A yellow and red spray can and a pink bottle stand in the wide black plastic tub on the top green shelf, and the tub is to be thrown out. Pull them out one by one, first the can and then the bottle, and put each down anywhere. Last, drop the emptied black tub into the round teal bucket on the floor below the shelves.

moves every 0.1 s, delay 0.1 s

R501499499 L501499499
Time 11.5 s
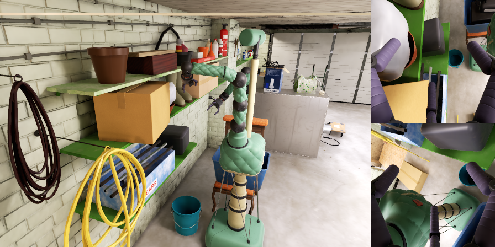C520 R553670794434552445448521583102e631574781 L498584669503562578600497498102e581566625

R501497499 L501497499
R501492499e499493501 L501492499e499493500
R501484500e499486501 L502484499e500485500
R501475500e500477501 L502476500e500477500
R502469500e501473499 L502469499e499474500
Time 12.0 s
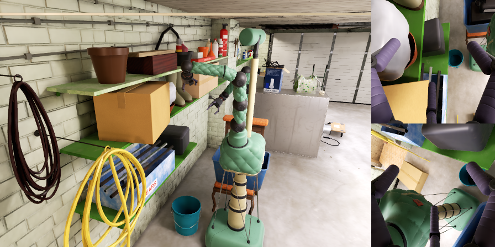C520 R553667794434552445448521583102e631570780 L498581669503562578600497498102e581563625

R502466499e501471497 L502466500e498473500
R501468499e501472498 L501468499e498473500
R501470499e500473500 L501470499e499473500
R501472499e499474501 L501472499e499474500
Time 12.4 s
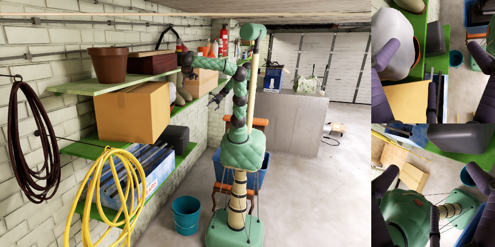C520 R554656794434552445448521583102e632561780 L498571669503562578600497498102e581554625

R501472500e500474501 L501472500e499474500
R501472500e499474501 L502472500e499474500
R501472500e499474501 L502472500e499474500
R501474499e499475501 L502474499e500474500
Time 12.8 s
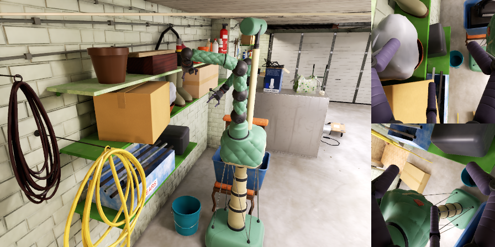C520 R553647794434552445448521583102e632552780 L498562669503562578600497498102e581545625

R501473499e499475501 L501473499e499474500
R501473499e499474501 L501473499e499474500
R501473500e499474502 L501473499e499474500
R501477499e498476504 L502477499e501474500
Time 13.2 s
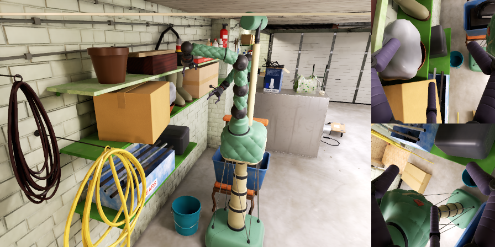C520 R553639794434552445448521583102e632543780 L498553669503562578600497498102e581536625

R502484500e497482505 L502484499e501479500
hold
hold
R501498499
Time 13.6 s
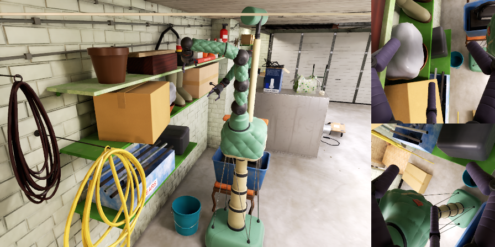C520 R554634794434552445448521583102e631539781 L498549669503562578600497498102e581531625

hold
hold
R497485495501500500500
R492472491503499500500
R486455487505499501500
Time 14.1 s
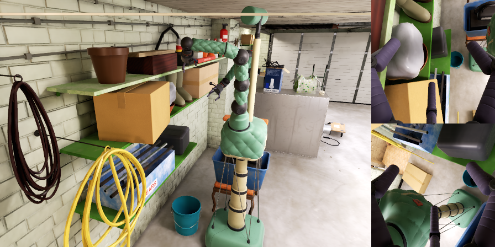C520 R553632794434552445448521583102e632537778 L498549669503562578600497498102e581531625

R482444483507499501500
R479437482510499501500
R478434483512498501500
R477434486514497502500
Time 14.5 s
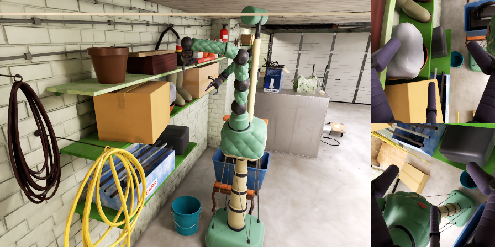C520 R546615789435557450447513584102e640533766 L498549669503562578600497498102e581531625

R477433489516497503500
R477434491519496503500
R477434493521496503500
R477435494523496503500
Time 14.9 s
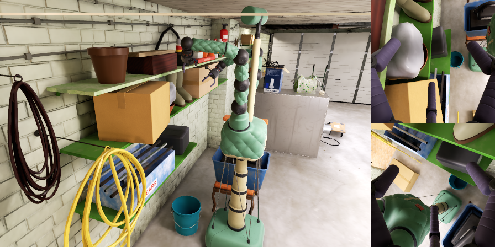C520 R538594785436564459443496582102e648532761 L498549669503562578600497498102e581531625

R478435496524496503500
R479436498524496503500
R480437500524496503500
R481438502524496503500
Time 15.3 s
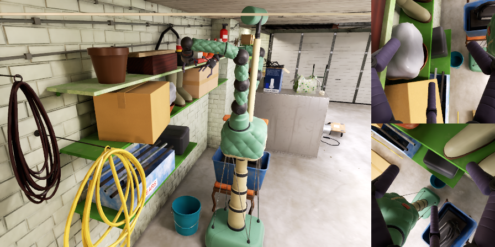C520 R530573784436572474439473575102e650533764 L498549669503562578600497498102e581531625

R482440502524496503500
R483441503524496503500
R483441504524496503500
R484441505524495503500
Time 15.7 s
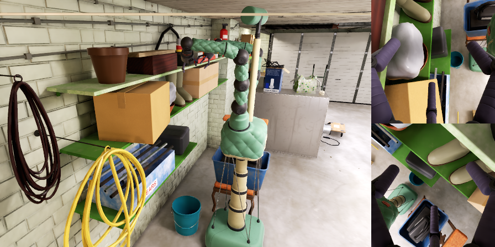C520 R525556784435575490437454563102e646532767 L498549669503562578600497498102e581531625

R484441506524496503500
R485442505524496503500
R485442505524496503500
R485441505524496502500
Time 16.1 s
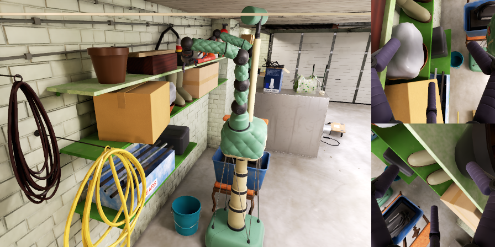C520 R518534786432573509436436542102e634531769 L498549669503562578600497498102e581531625

R485441505524496502500
R484442506524496502500
R483443506525495503500
R480449508525495503500
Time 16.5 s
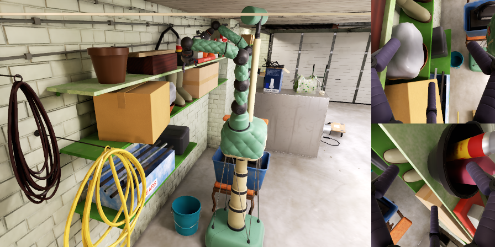C520 R512515788430567525436426519102e621529766 L498549669503562578600497498102e581531625

R477456511525496503500
R471469516525496502500
R465480521524496502500
R465493522521496502500
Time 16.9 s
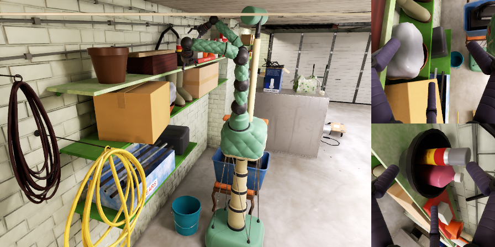C520 R505503791427558537437422498102e611530763 L498549669503562578600497498102e581531625

R469501521516497502500
R481503515511498502500
L503498501
hold
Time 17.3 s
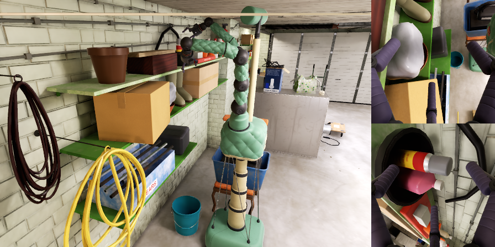C520 R494502797425548545439424479102e605531763 L497549669503562578600497498102e581531625

hold
hold
hold
hold
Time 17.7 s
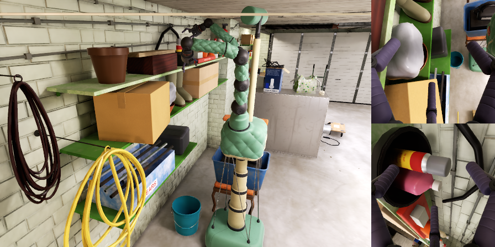C520 R494502798424547546440424478102e605531763 L498549669503562578600497498102e581531625

hold
R503497501
R504497501
hold
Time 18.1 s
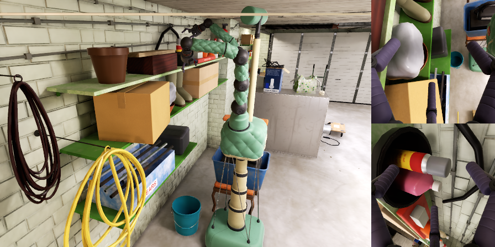C520 R493502798424547546440424478102e605531763 L498549669503562578600497498102e581531625

hold
hold
R494504505
R485510511500500501500
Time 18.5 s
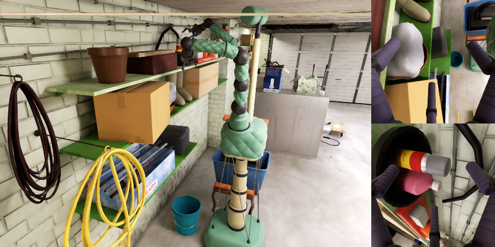C520 R493502798424547546440423478102e605531764 L498549669503562578600497498102e581531625

R474518518
R467523523501500502500
R464525525
R464524524501500502500
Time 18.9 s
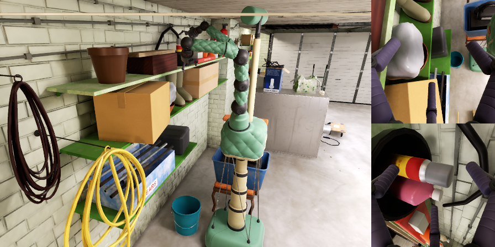C520 R483509805424545546441423477102e599533765 L498549669503562578600497498102e581531625

R468521522
R473517519
R482511515
R489507511500500501460
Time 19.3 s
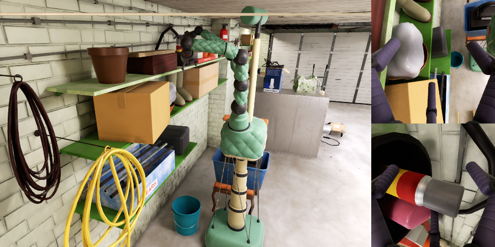C520 R472516811423545546441422477102e591537767 L498549669503562578600497498102e581531625

R496503507500500501460
R500500504500500500460
hold
hold
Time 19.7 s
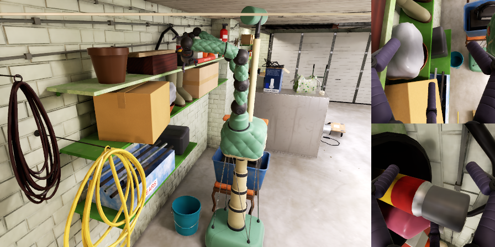C520 R471517813423544546442422477099e589538768 L498549669503562578600497498102e582531625

R502499501500500500460
R502499501500500500460
R502499501500500500460
R503499501501500500460
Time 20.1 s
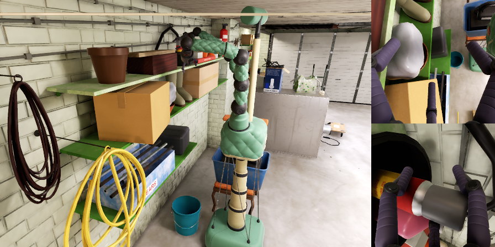C520 R471517813423545546442422477067e589538768 L498549669503562578600497498102e581531625

R503499501501500500460
hold
hold
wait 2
R506491500500501502500
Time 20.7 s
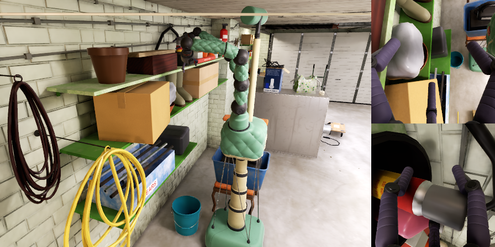C520 R471517813423544546442422477066e589538768 L498549669503562578600497498102e581531625

R511481498500502505500
R518465495501502508500
R524452491503501509500
R527445487505500510500
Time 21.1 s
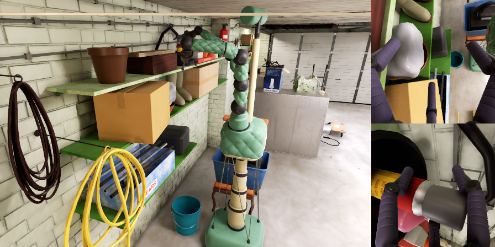C520 R475508812421539548446419477066e592536767 L498549669503562578600497498102e582531625

R527444483506499510500
R527445481506499510500
R527447478506500510500
R527451472505500509500
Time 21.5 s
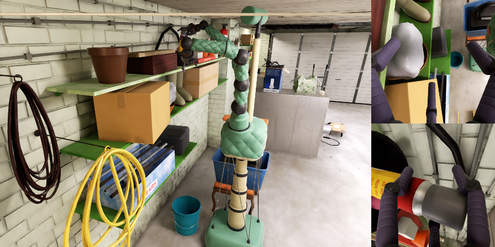C520 R483491806417526550456415472066e597533764 L498549669503562578600497498102e581531625

R528456466504499508500
R525466458502499504500
R521479452500499501500
R511493449498499497500
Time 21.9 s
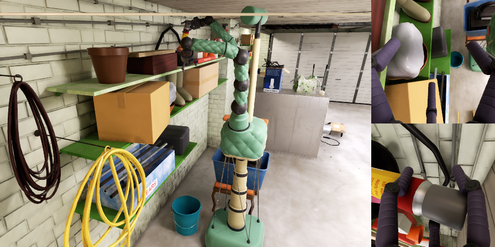C520 R491479793416520550461413469066e602531759 L498549669503562578600497498102e581531625

R501507450497499495500
R489522457496499493500
R481535468495499491500
R477546481495499490500
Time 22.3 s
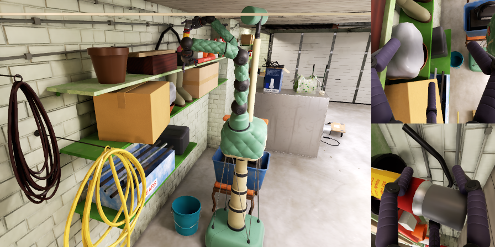C520 R488485778417528548455415472066e600530754 L498549669503562578600497498102e581531625

R477551492495500491500
R481547499495500492500
R487537503
R494523503498500496500
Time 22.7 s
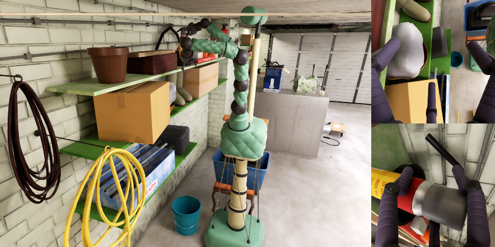C520 R481500776420538546448418476066e598531756 L498549669503562578600497498102e581531625

R499510501499500498500
hold
R502499500
hold
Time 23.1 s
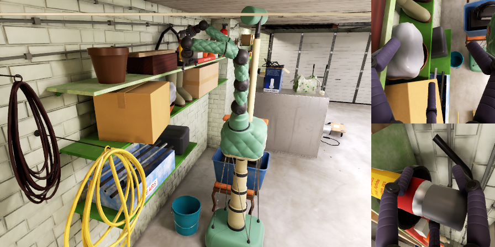C520 R480503776420540546446419477066e598531756 L498549669503562578600497498102e581531625

hold
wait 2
R504498502
hold
hold
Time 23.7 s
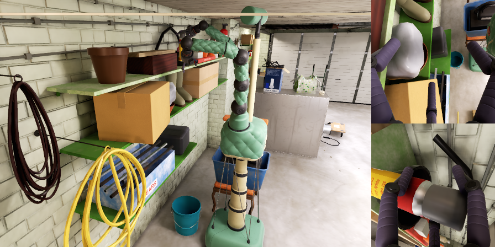C520 R480503776420540546446419477066e598531756 L498549669503562578600497498102e581531625

hold
hold
R499506501500500499500
R496515502499500498500
R493524503499500497500
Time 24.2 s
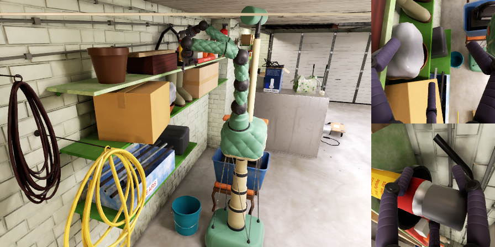C520 R479506777421541546445419477066e598531756 L498549669503562578600497498102e581531625

R492529504498500497500
R494527504
R498522502
R502514502
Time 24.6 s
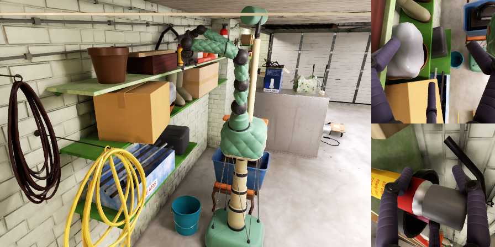C520 R476515778422543545443420478066e600532758 L497549669503562578600497498102e581531625

R503510500500499500519
hold
R502502500
R502500501
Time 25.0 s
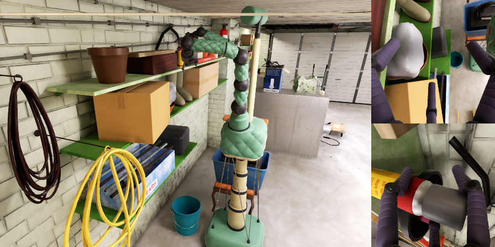C520 R476517778421543544444420478075e602531759 L498549669503562578600497498102e581531625

hold
hold
hold
hold
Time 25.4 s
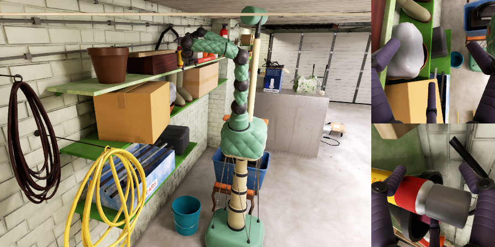C520 R476518778422543544443421478085e602531759 L498549669503562578600497498102e581531625

hold
hold
hold
hold
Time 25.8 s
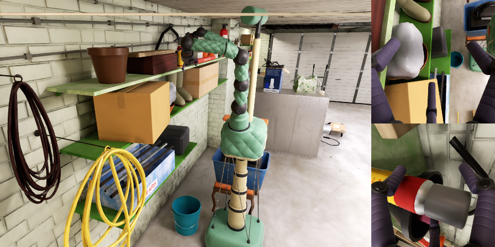C520 R476518778422543544443421478086e602531759 L498549669503562578600497498102e581531625

hold
hold
hold
R511493496
R520486490
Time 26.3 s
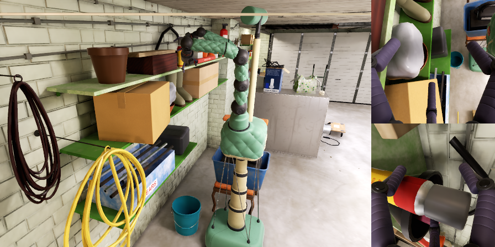C520 R476518778422544544443421478086e602531759 L498549669503562578600497498102e581531625

R532478484
R540474481
R545473487499501503500
R544475500497502507500
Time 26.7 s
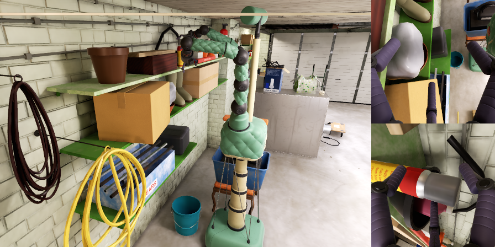C520 R484513773422543544444420478086e607530759 L498549669503562578600497498102e581531625

R535484523496504512500
R524494545494505517497
R515501559494506519500
R512504565494506521500
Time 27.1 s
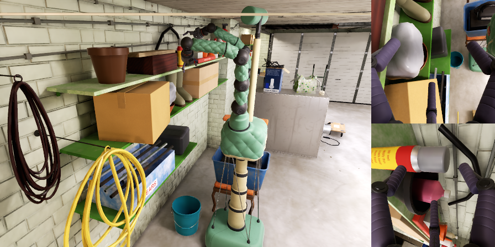C520 R495507777419536546453414483085e619529763 L498549669503562578600497498102e581531625

R511505565494506521500
R512505564494506522500e529501511
R512505563493506522500e523501507
R511505562494505521500
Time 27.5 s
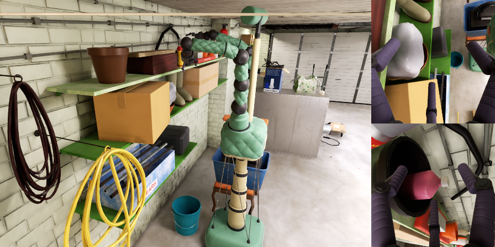C520 R499509802415517550477403493083e633531769 L498549669503562578600497498102e581531625

R510505554495504518500
R508503543496504514500
R506502525
R504499512
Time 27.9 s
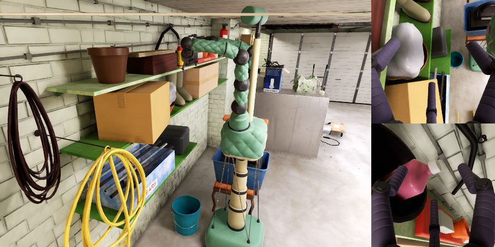C520 R501511819416503554496400500083e636532769 L498549669503562578600497498102e581531625

hold
hold
hold
hold
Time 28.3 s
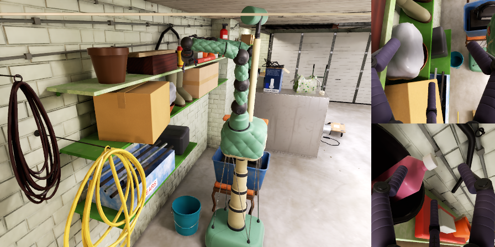C520 R502511821416502555498400501083e636532769 L498549669503562578600497498102e581531625

hold
hold
R501499498500500501500
hold
hold
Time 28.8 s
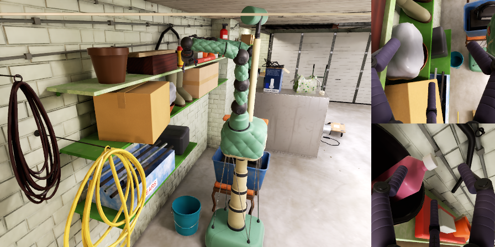C520 R501511821416502555499400501083e635532769 L498549669503562578600497498102e581531625

hold
hold
R492500507
R481502514
R468504522
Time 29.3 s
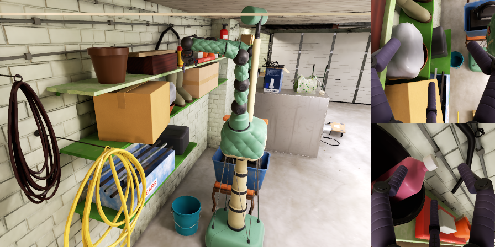C520 R500511822416501555499400501083e633532770 L498549669503562578600497498102e581531625

R461505526500500499495
R460505527
R465504524500500500489
R475501518
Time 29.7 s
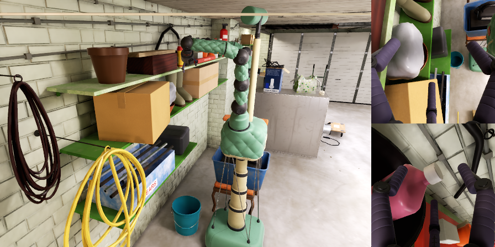C520 R487513830416503555498400501081e618533773 L497549669503562578600497498102e581531625

R485499512500500501460
R494497506500500501460
R498498503500500501460
R500498501500500500460
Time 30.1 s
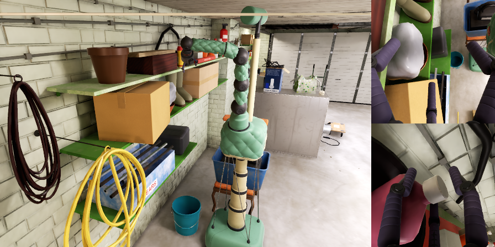C520 R481514834416502554498400501038e613534774 L498549669503562578600497498102e582531625

R500499500500500500468
R501499500
hold
hold
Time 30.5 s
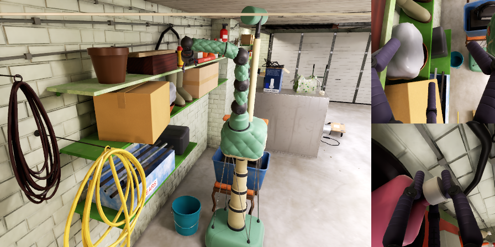C520 R481513834416502555498400501031e613534774 L498549669503562578600497498102e581531625

R502491496
R502481493500501501500
R504463488500501502500
R509446486501501503500
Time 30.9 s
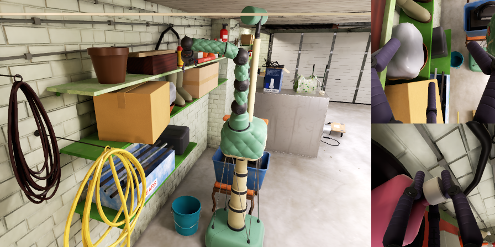C520 R480512833416502555498400501030e612534774 L498549669503562578600497498102e581531625

R514434487
R518431491501500503500
R522433499502501503500
R526439509
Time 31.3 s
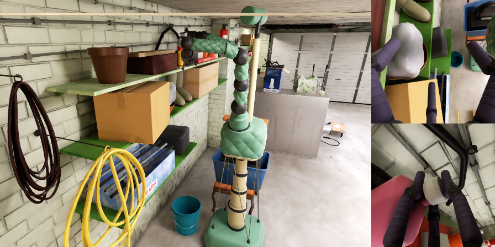C520 R483494830417500556500400500030e609533772 L498549669503562578600497498102e582531625

R532450521502501503500
R537461531502501503500
R541474543503502504500
R541484550503502504500
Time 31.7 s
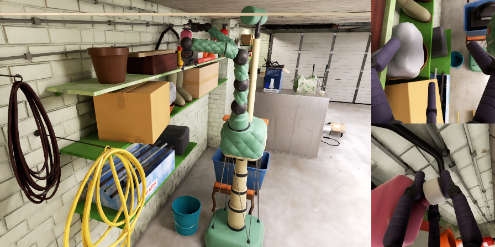C520 R493476837418496557503400498030e605534774 L497549669503562578600497498102e581531625

R533498555503501504500
R522509554
R507523549500500501500
R493534542499499499500
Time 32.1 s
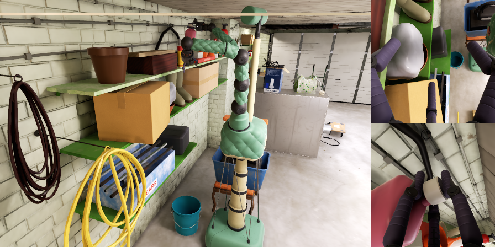C520 R503477855418491557507400495030e607536779 L498549669503562578600497498102e581531625

R482544532498498498500
R476549523498497497500
R477545514498497497500
R482535508498498497500
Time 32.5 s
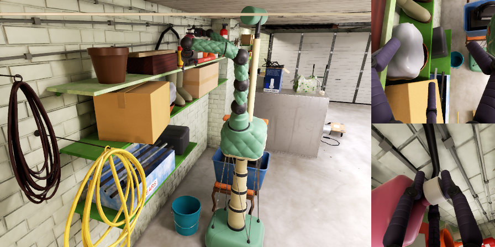C520 R496492866417494555505400497030e605539784 L498549670503562578600497498102e581531625

R490520503
R496509500499499499500
hold
hold
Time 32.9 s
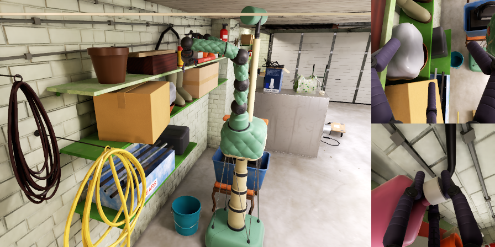C520 R492500868416497554503400498030e605540785 L498549670503562578600497498102e582531625

hold
hold
R496505499
R491513500499499499500
R485524501499498498500
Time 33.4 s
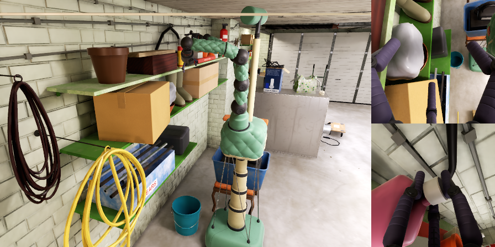C520 R491501868415497553503400498030e604540785 L498549669503562578600497498102e582531625

R483529502499498498500
R486528501
R492523500
R499514499
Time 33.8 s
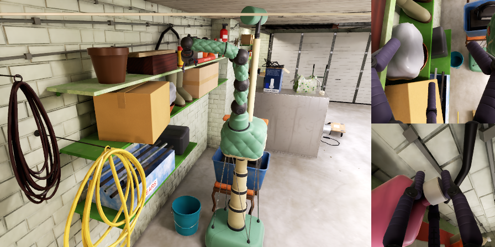C520 R485511869414499552501400499030e603541786 L498549670503562578600497498102e582531625

R503510498500500499531
R503505498
hold
R501502499
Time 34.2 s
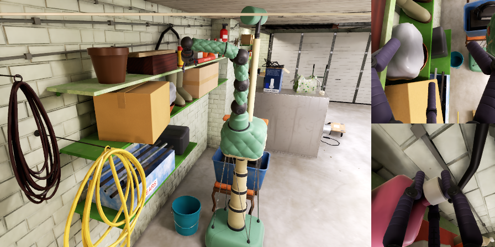C520 R486514869415499552501400499039e604541786 L498549669503562578600497498102e582531625

hold
R500503500
hold
hold
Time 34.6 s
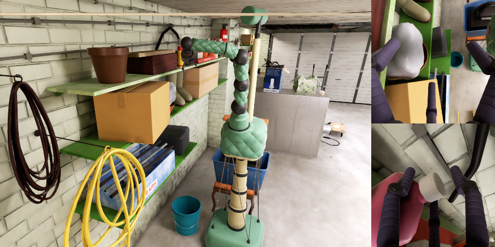C520 R485515869414499552500400499061e604541786 L498549669503562578600497498102e581531625

hold
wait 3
R501498498
hold
hold
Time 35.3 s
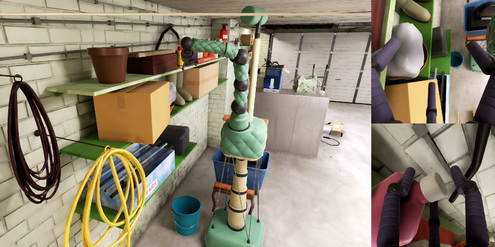C520 R485515869414500552500400499061e604541786 L498549669503562578600497498102e581531625

hold
hold
R512497493
R523496487499500501500
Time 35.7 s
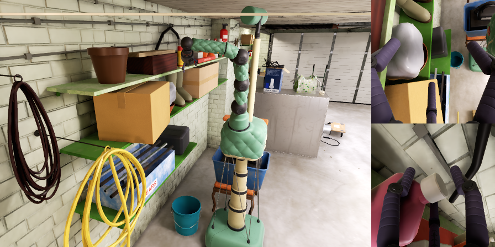C520 R485515868414500552500400499061e605540786 L498549669503562578600497498102e581531625

R533495479496501501500
R538496474492503500500
R534499473487505499500
R527502476483507499500
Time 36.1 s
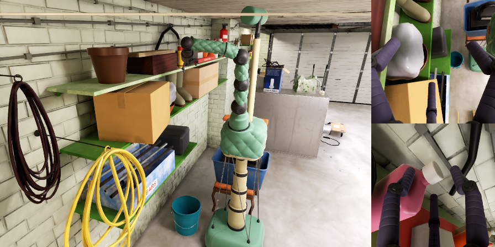C520 R495514862415502553501400505061e614536781 L498549669503562578600497498102e582531625

R520505479479508499500
R516506482478509499500
R515507483477510499500
R516506482477510499500
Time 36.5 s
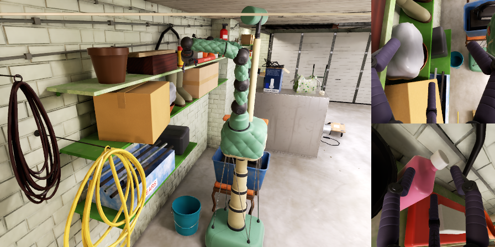C520 R502517855421518559501405530061e621533776 L498549669503562578600497498102e581531625

R516507481477510499500
R516506480477509499500
R515507481477509499500
R514507481477509499500
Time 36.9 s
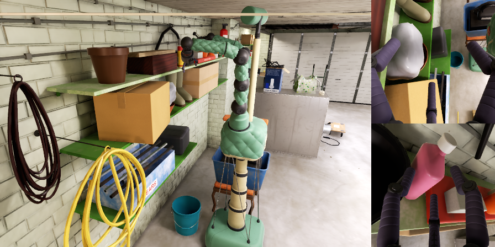C520 R507519848428534560505416554061e622533774 L498549669503562578600497498102e581531625

R514508481477509499500
R514507481478509499500
R513507482480508499500
R511505485483507499500
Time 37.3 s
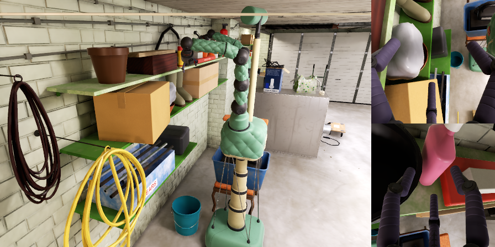C520 R510522842435550557511432572061e620532774 L498549669503562578600497498102e581531625

R508503489488505499500
hold
hold
hold
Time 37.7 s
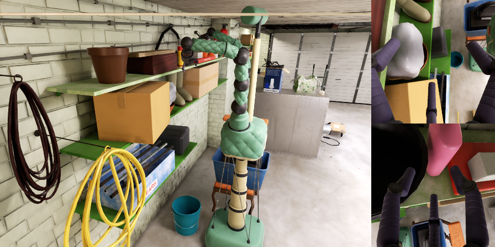C520 R512523840437556554513439578061e619532774 L498549669503562578600497498102e581531625

hold
R503498500
hold
R503498500
R503498501
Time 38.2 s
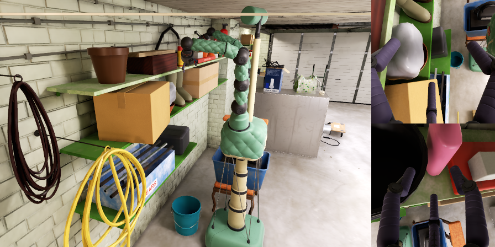C520 R512523840437556554513440579061e619532774 L498549669503562578600497498102e581531625

hold
hold
hold
R501500499500500500495
R495505499500502500500
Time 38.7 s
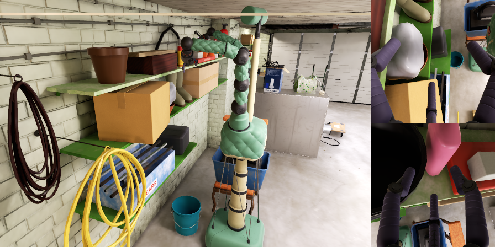C520 R512523840437556554513440579061e619532774 L498549669503562578600497498102e581531625

R488512499500504501489
R482521501500505500500
R480527504500505500483
R482530507
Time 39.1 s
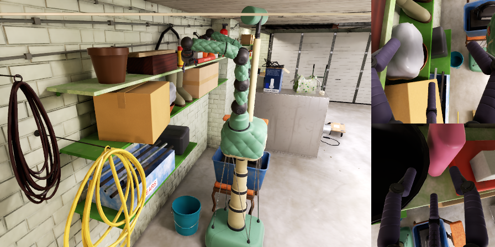C520 R509527840439556556516440578052e617533774 L498549669503562578600497498102e581531625

R486528510500502500495
R490520509
R493512507500500501461
R496505503
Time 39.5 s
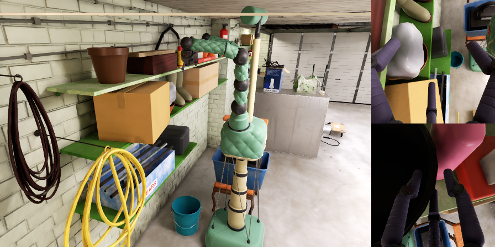C520 R503537843441557558518440578037e614534775 L498549669503562578600497498102e581531625

R497502500
hold
hold
hold
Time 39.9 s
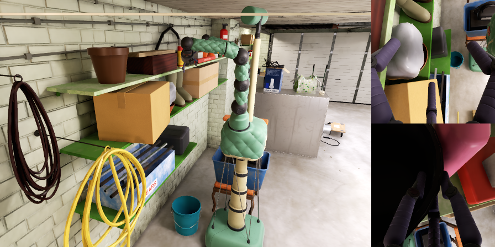C520 R502537843440555558519440578025e613534775 L498549669503562578600497498102e581531625

R503497498
R508492497
R519486493
R532481489
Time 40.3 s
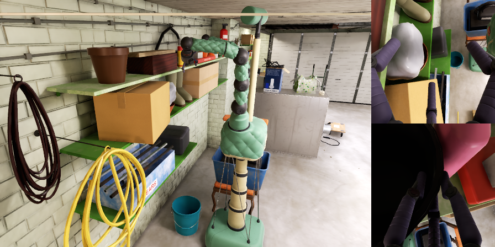C520 R502537843440556558519440578025e615534775 L498549669503562578600497498102e581531625

R546483484500499500500
R557488480500498500500
R562494479500497499500
R564497480
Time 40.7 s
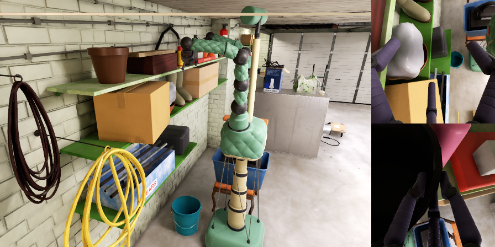C520 R517532838440555557518440578023e631532771 L498549669503562578600497498102e581531625

R564499482499498499500
R564500483499498499500
R565500486499497499500
R566501488
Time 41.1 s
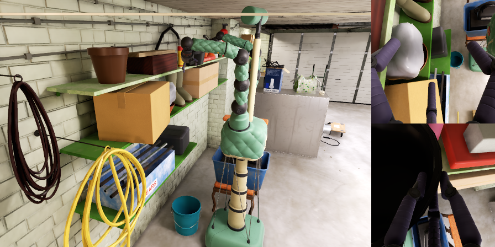C520 R537532832438556555516440578023e651533765 L498549669503562578600497498102e581531625

R567502490500497499500
R567504492
R564509496500498500500
R560518501499498500500
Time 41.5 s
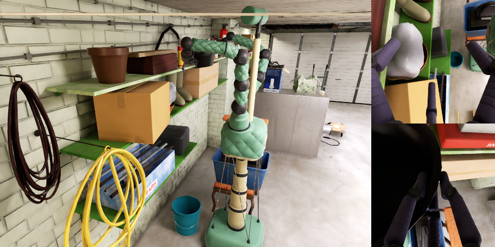C520 R559533829437556554513439578023e667537755 L498549669503562578600497498102e581531625

R550530508
R541538513
R530538515
R523532514
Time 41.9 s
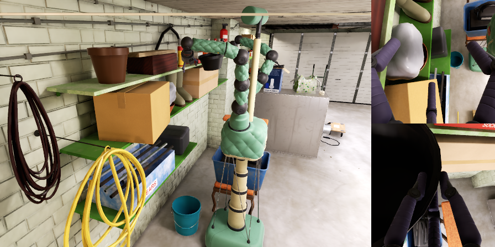C520 R575543832436557552511440579023e669537737 L498549669503562578600497498102e581531625

R515520510
hold
R505503502
hold
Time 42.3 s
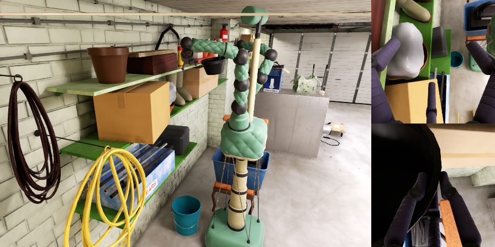C520 R579550835436557552511440579023e665535732 L498549669503562578600497498102e581531625

hold
hold
R502514502499498502500
R502531505499497503500
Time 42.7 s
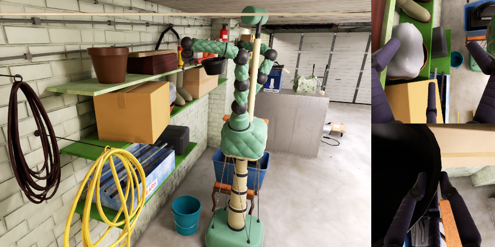C520 R580551835436557552511440579023e665535732 L498549669503562578600497498102e581531625

R503550509498496505500
R505560512498495506500
R506568514497495506500
R507571515498494506500
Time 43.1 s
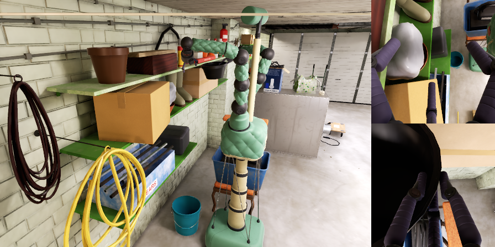C520 R580567838431555547510442581023e651531728 L498549669503562578600497498102e581531625

R506573515498494506500
R507573514498494506500
R507573514498494505500
R507574513498494504500
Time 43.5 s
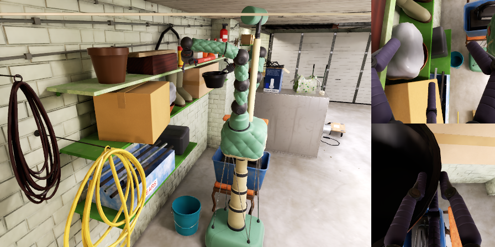C520 R581589842425552542508445583023e642530736 L498549669503562578600497498102e581531625

R506574512499494503500
R506575510499494502500
R505575508500494501500
R505575506500494500500
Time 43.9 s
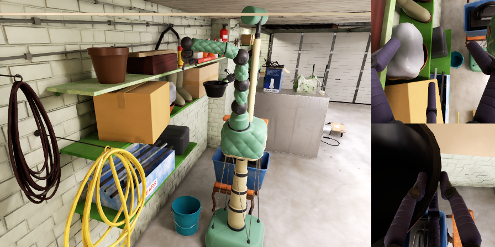C520 R583617847420549534503446584023e637535759 L498549669503562578600497498102e581531625

R505576503500495500500
R505576500500495500500
R504576496499496500500
R503575492499497500500
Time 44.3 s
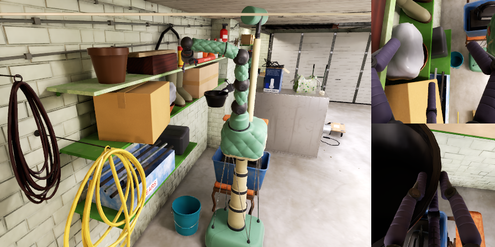C520 R584640849418549530498446584023e637543774 L498549669503562578600497498102e581531625

R502575488499498500500
R502574485500498500500e503549540
R501574481e502553534
R500573477e502555531
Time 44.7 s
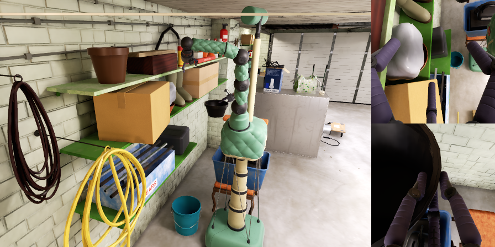C520 R585666846417549527495446584023e638557790 L498549669503562578600497498102e581531625

R500571474 Le500499500
R499571471499500500500
R498570468
R497568466499499500500
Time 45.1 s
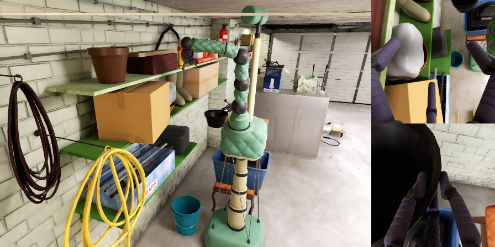C520 R585690839417549526495446584023e639576799 L498549669503562578600497498102e581531625

R495568464
R494567463500498500500
R492566462500498500500
R490565461499497500500
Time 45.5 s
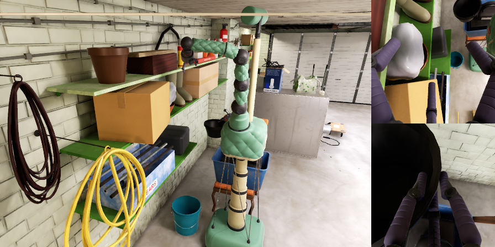C520 R583714827417549525494446584023e639597805 L498549669503562578600497498102e581531625

R488564460499496500500
R486564460499495500500
R483563459499495500500
R480562459499494500500
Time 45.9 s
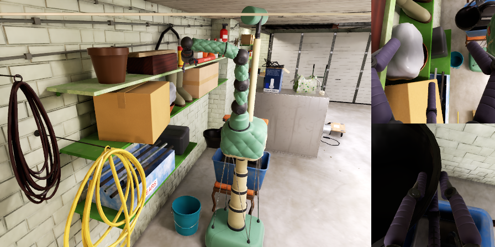C520 R578739813415549521489446583023e637625807 L498549669503562578600497498102e581531625

R477560458500494500500
R474559458500493499500
R469556457500493499500
R465553458499493499500
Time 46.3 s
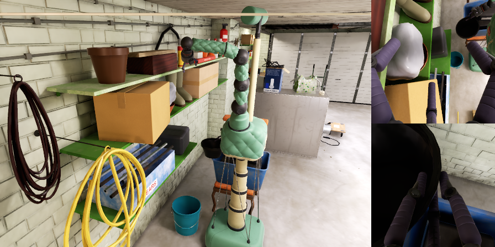C520 R571757802414549515484446582023e633641804 L498549669503562578600497498102e581531625

R459547457499493500500
R454541458499494500500
R447533458
R442524459
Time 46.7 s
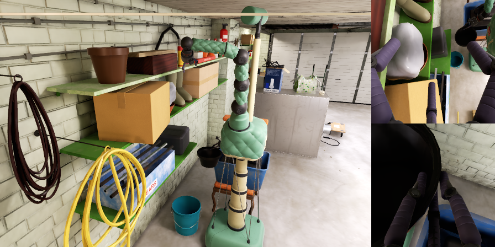C520 R558774788413549508477446581023e622659798 L498549669503562578600497498102e581531625

R438515460500501500500
R435506462500504500500
R434500462500506500500
R435495462499507500500
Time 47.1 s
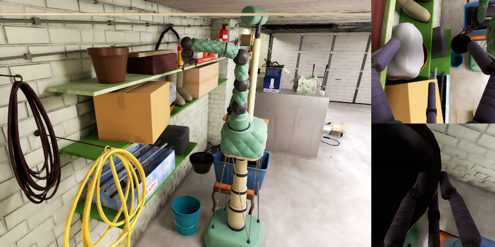C520 R535781774413549510478446581023e599667785 L498549669503562578600497498102e581531625

R443493465499507500500
R455493471499506500500
R472494481
R486495491499502501500
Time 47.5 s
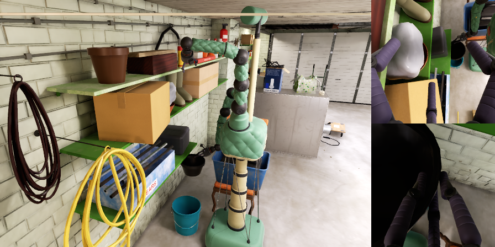C520 R518781763415550515483446582023e586667775 L497549669503562578600497498102e581531625

hold
hold
hold
hold
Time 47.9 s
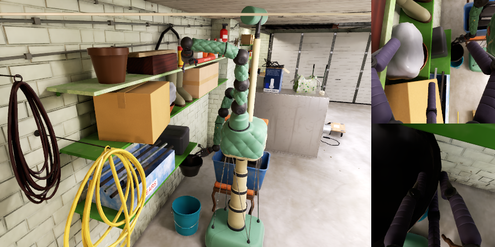C520 R514780761415549517485446583023e583667772 L498549669503562578600497498102e581531625

hold
hold
R499498500
hold
hold
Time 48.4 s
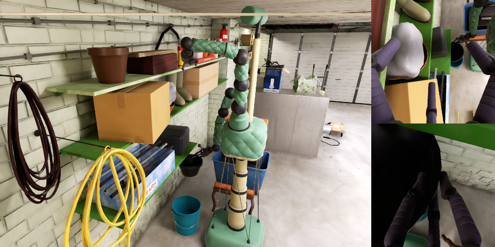C520 R514780761415549517485446583023e583666772 L498549669503562578600497498102e581531625

R500499500
hold
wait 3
R501500501 L502501500
R501504501e498506501 L502504500e498506500
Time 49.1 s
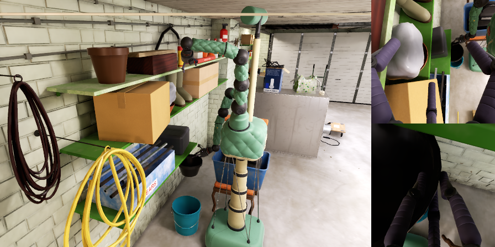C520 R514780761415549517485446583023e583667772 L498549669503562578600497498102e581531625

R501508500e498511501 L502509500e498511500
R501513500e498516501 L502513501e498517500
R501517500e499519500 L502517501e498520500
R501522500e499524500 L502522501e498524500
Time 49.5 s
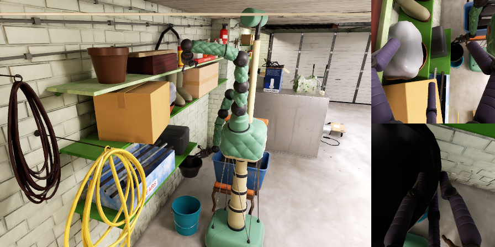C520 R513784761415549517485446583023e582671772 L498553669503562578600497498102e581535625

R501526500e500528499 L502526500e499527500
R502530500e500532499 L502530500e499528500
R501531500e500534498 L502532500e500528500
R501530500e500533499 L502531500e499528500
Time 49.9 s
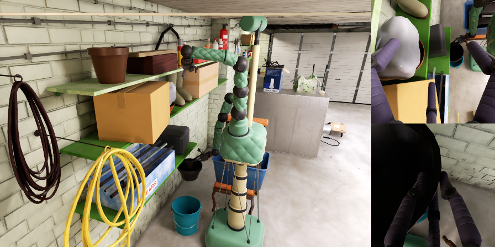C520 R514794761415549517485446583023e583681772 L498563669503562578600497498102e582544625

R501528500e500530499 L502528500e499528500
R501526500e499528500 L502526500e498528500
R501525501e499527500 L502525501e498528500
R501525501e499528500 L502526501e498528500
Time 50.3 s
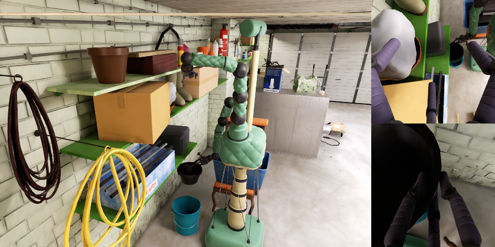C520 R514804761415549517485446583023e583691772 L498573669503562578600497498102e582553625

R501526501e500529500 L502526501e498528500
R501527500e500530499 L502527500e499528500
R501526500e499529500 L502526500e498528500
R501527500e499529500 L502527500e498528500
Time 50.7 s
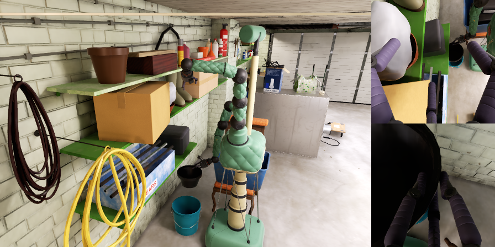C520 R514814761415549517485446583023e583700772 L498582669503562578600497498102e582563625

R501526500e499528500 L502526500e498528500
R501525500e499527500 L502525500e498528500
R501526500e499528500 L502526500e498528500
R501525500e499528500 L502526501e498528500
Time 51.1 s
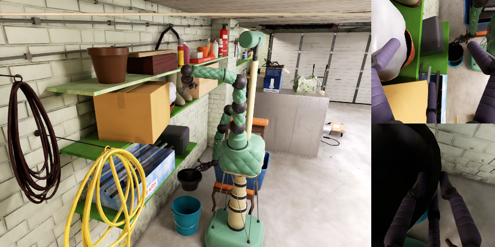C520 R514823761415549517485446583023e583709772 L498591669503562578600497498102e582572625

R501527500e500529499 L502527501e498528500
R501526500e500528499 L502526501e498528500
R501525500e499527500 L502525500e498528500
R501526500e499528500 L502526500e498528500
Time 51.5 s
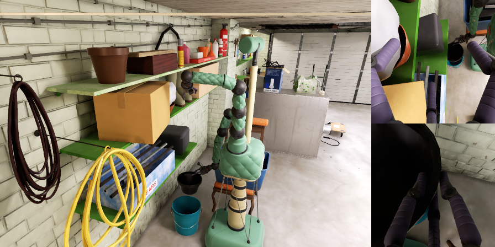C520 R514832761415549517485446583023e583719772 L498601669503562578600497498102e582581625

R501525500e499527500 L502525500e498528500
R501526500e499528500 L502526500e498528500
R501526500e499528500 L502526500e498528500
R500527500e499529500 L502527501e498528500
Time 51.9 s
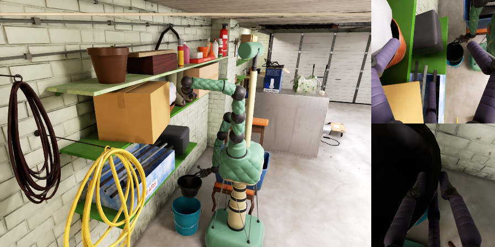C520 R514840761415549517485446583023e583725772 L498609669503562578600497498102e582588625

R500526500e500529499 L502527501e498529500
R501527500e500529499 L502528501e498529500
R501526501e500528500 L502526500e498529500
R501526501e499528500 L502526500e498529500
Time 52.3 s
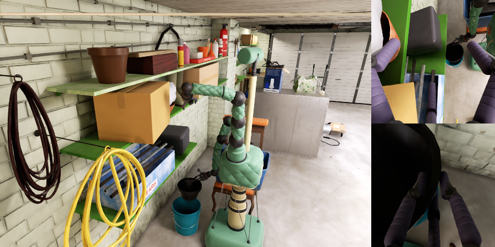C520 R514850761415549517485446583023e583737772 L498619669503562578600497498102e582600625

R501527500e499529500 L501527500e498529500
R501527500e499529500 L501527500e498529500
R501527500e499530500 L501527500e498529500
R500527500e499529500 L502527500e499529500
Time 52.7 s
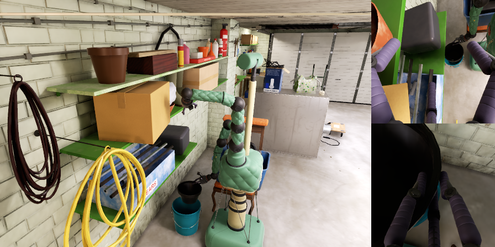C520 R514860761415549517485446583023e583747772 L498629669503562578600497498102e582609625

R500525500e499528500 L502526501e498529500
R501523500e499525501 L502523501e498529500
R501518500e498521502 L502519500e497527500
R501514500e499517501 L502514500e497521500
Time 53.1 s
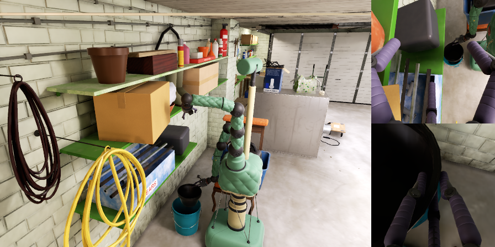C520 R514868761415549517485446583023e582755772 L498637669503562578600497498102e581619625

R500509500e499512500 L502509500e498513500
Re499508499 Le498507500
R500502500
hold
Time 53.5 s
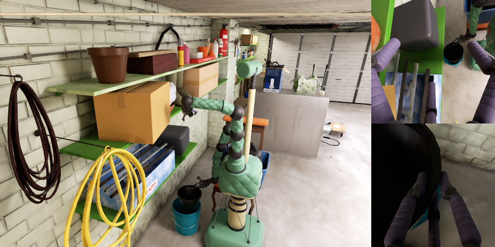C520 R514871761415549517485446583023e582758772 L498640669503562578600497498102e581622625

hold
R501499500
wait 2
R491505503
R482513506
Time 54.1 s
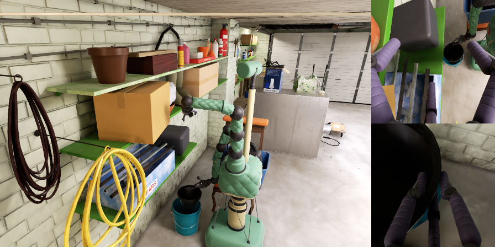C520 R513872761415549517485446583023e582758772 L498640669503562578600497498102e581622625

R479528507
R483541506
R491547504
R497546502
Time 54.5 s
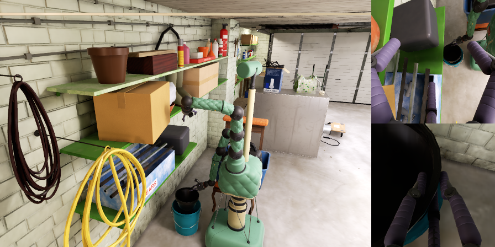C520 R507883763414549517485446583023e582770767 L498640669503562578600497498102e581622625

R500537501
R501526500
R501514501
R501506500
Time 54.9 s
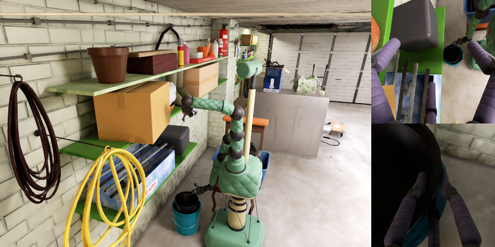C520 R506894764414549517485446583023e584781761 L498640669503562578600497498102e581622625

hold
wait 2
R501499500500500500533
hold
R501499499
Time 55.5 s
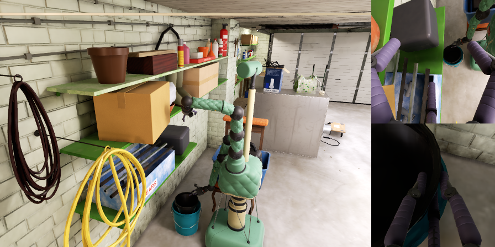C520 R506895764415549517485446583023e584781761 L498640669503562578600497498102e581622625

hold
hold
hold
hold
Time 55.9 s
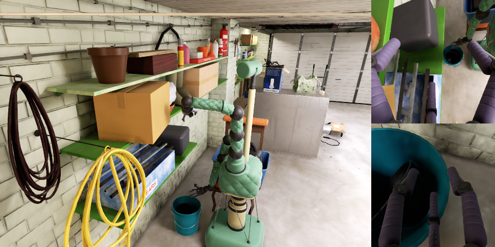C520 R506895763415549517485446583056e584781761 L498640669503562578600497498102e581622625

hold
R501498500500500500505
R504489500
R507478499500500500513e495479516
R511465498e493466524
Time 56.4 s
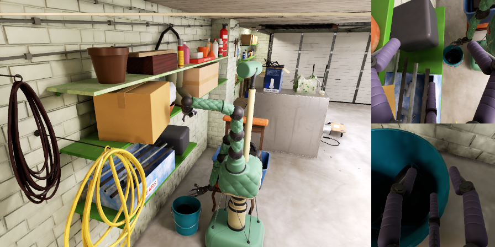C520 R508892763415550517485446583064e584779763 L498640669503562578600497498102e581622625

R515456497500500501513
R517449497
R518446496500500501506
R516451497 L501499500
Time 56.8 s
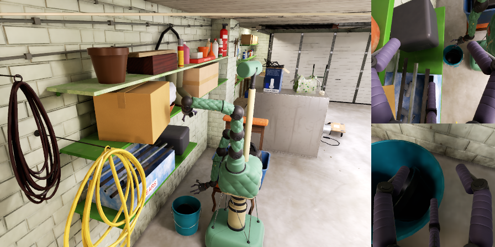C520 R513877762415549517485446583081e582764772 L498640669503562578600497498102e581622625

R514460497
R509474498
R505486499
R502494499500500500500
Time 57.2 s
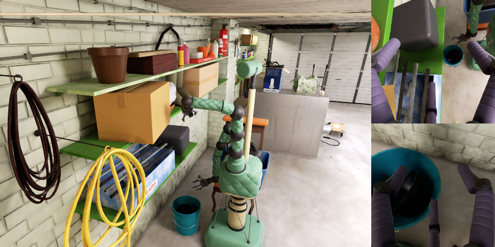C520 R516867762415549517485446583081e582755775 L498640669503562578600497498102e581622625

hold
hold
hold
hold
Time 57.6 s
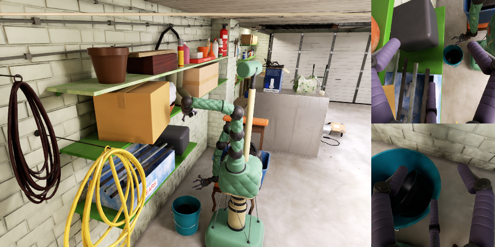C520 R516867761415549517485446583081e582754776 L498640669503562578600497498102e581622625

hold
hold
hold
hold
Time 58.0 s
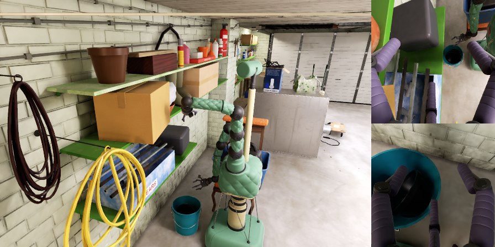C520 R516867761415549517485446583081e582754776 L498640669503562578600497498102e581622625

hold
hold
hold
hold
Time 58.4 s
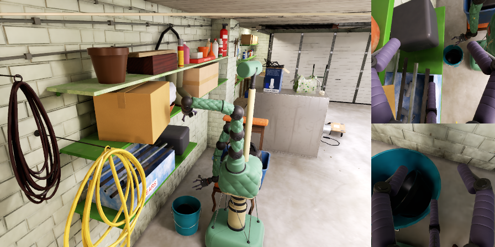C520 R516867761415549517485446583081e582754776 L498640669503562578600497498102e581622625

done
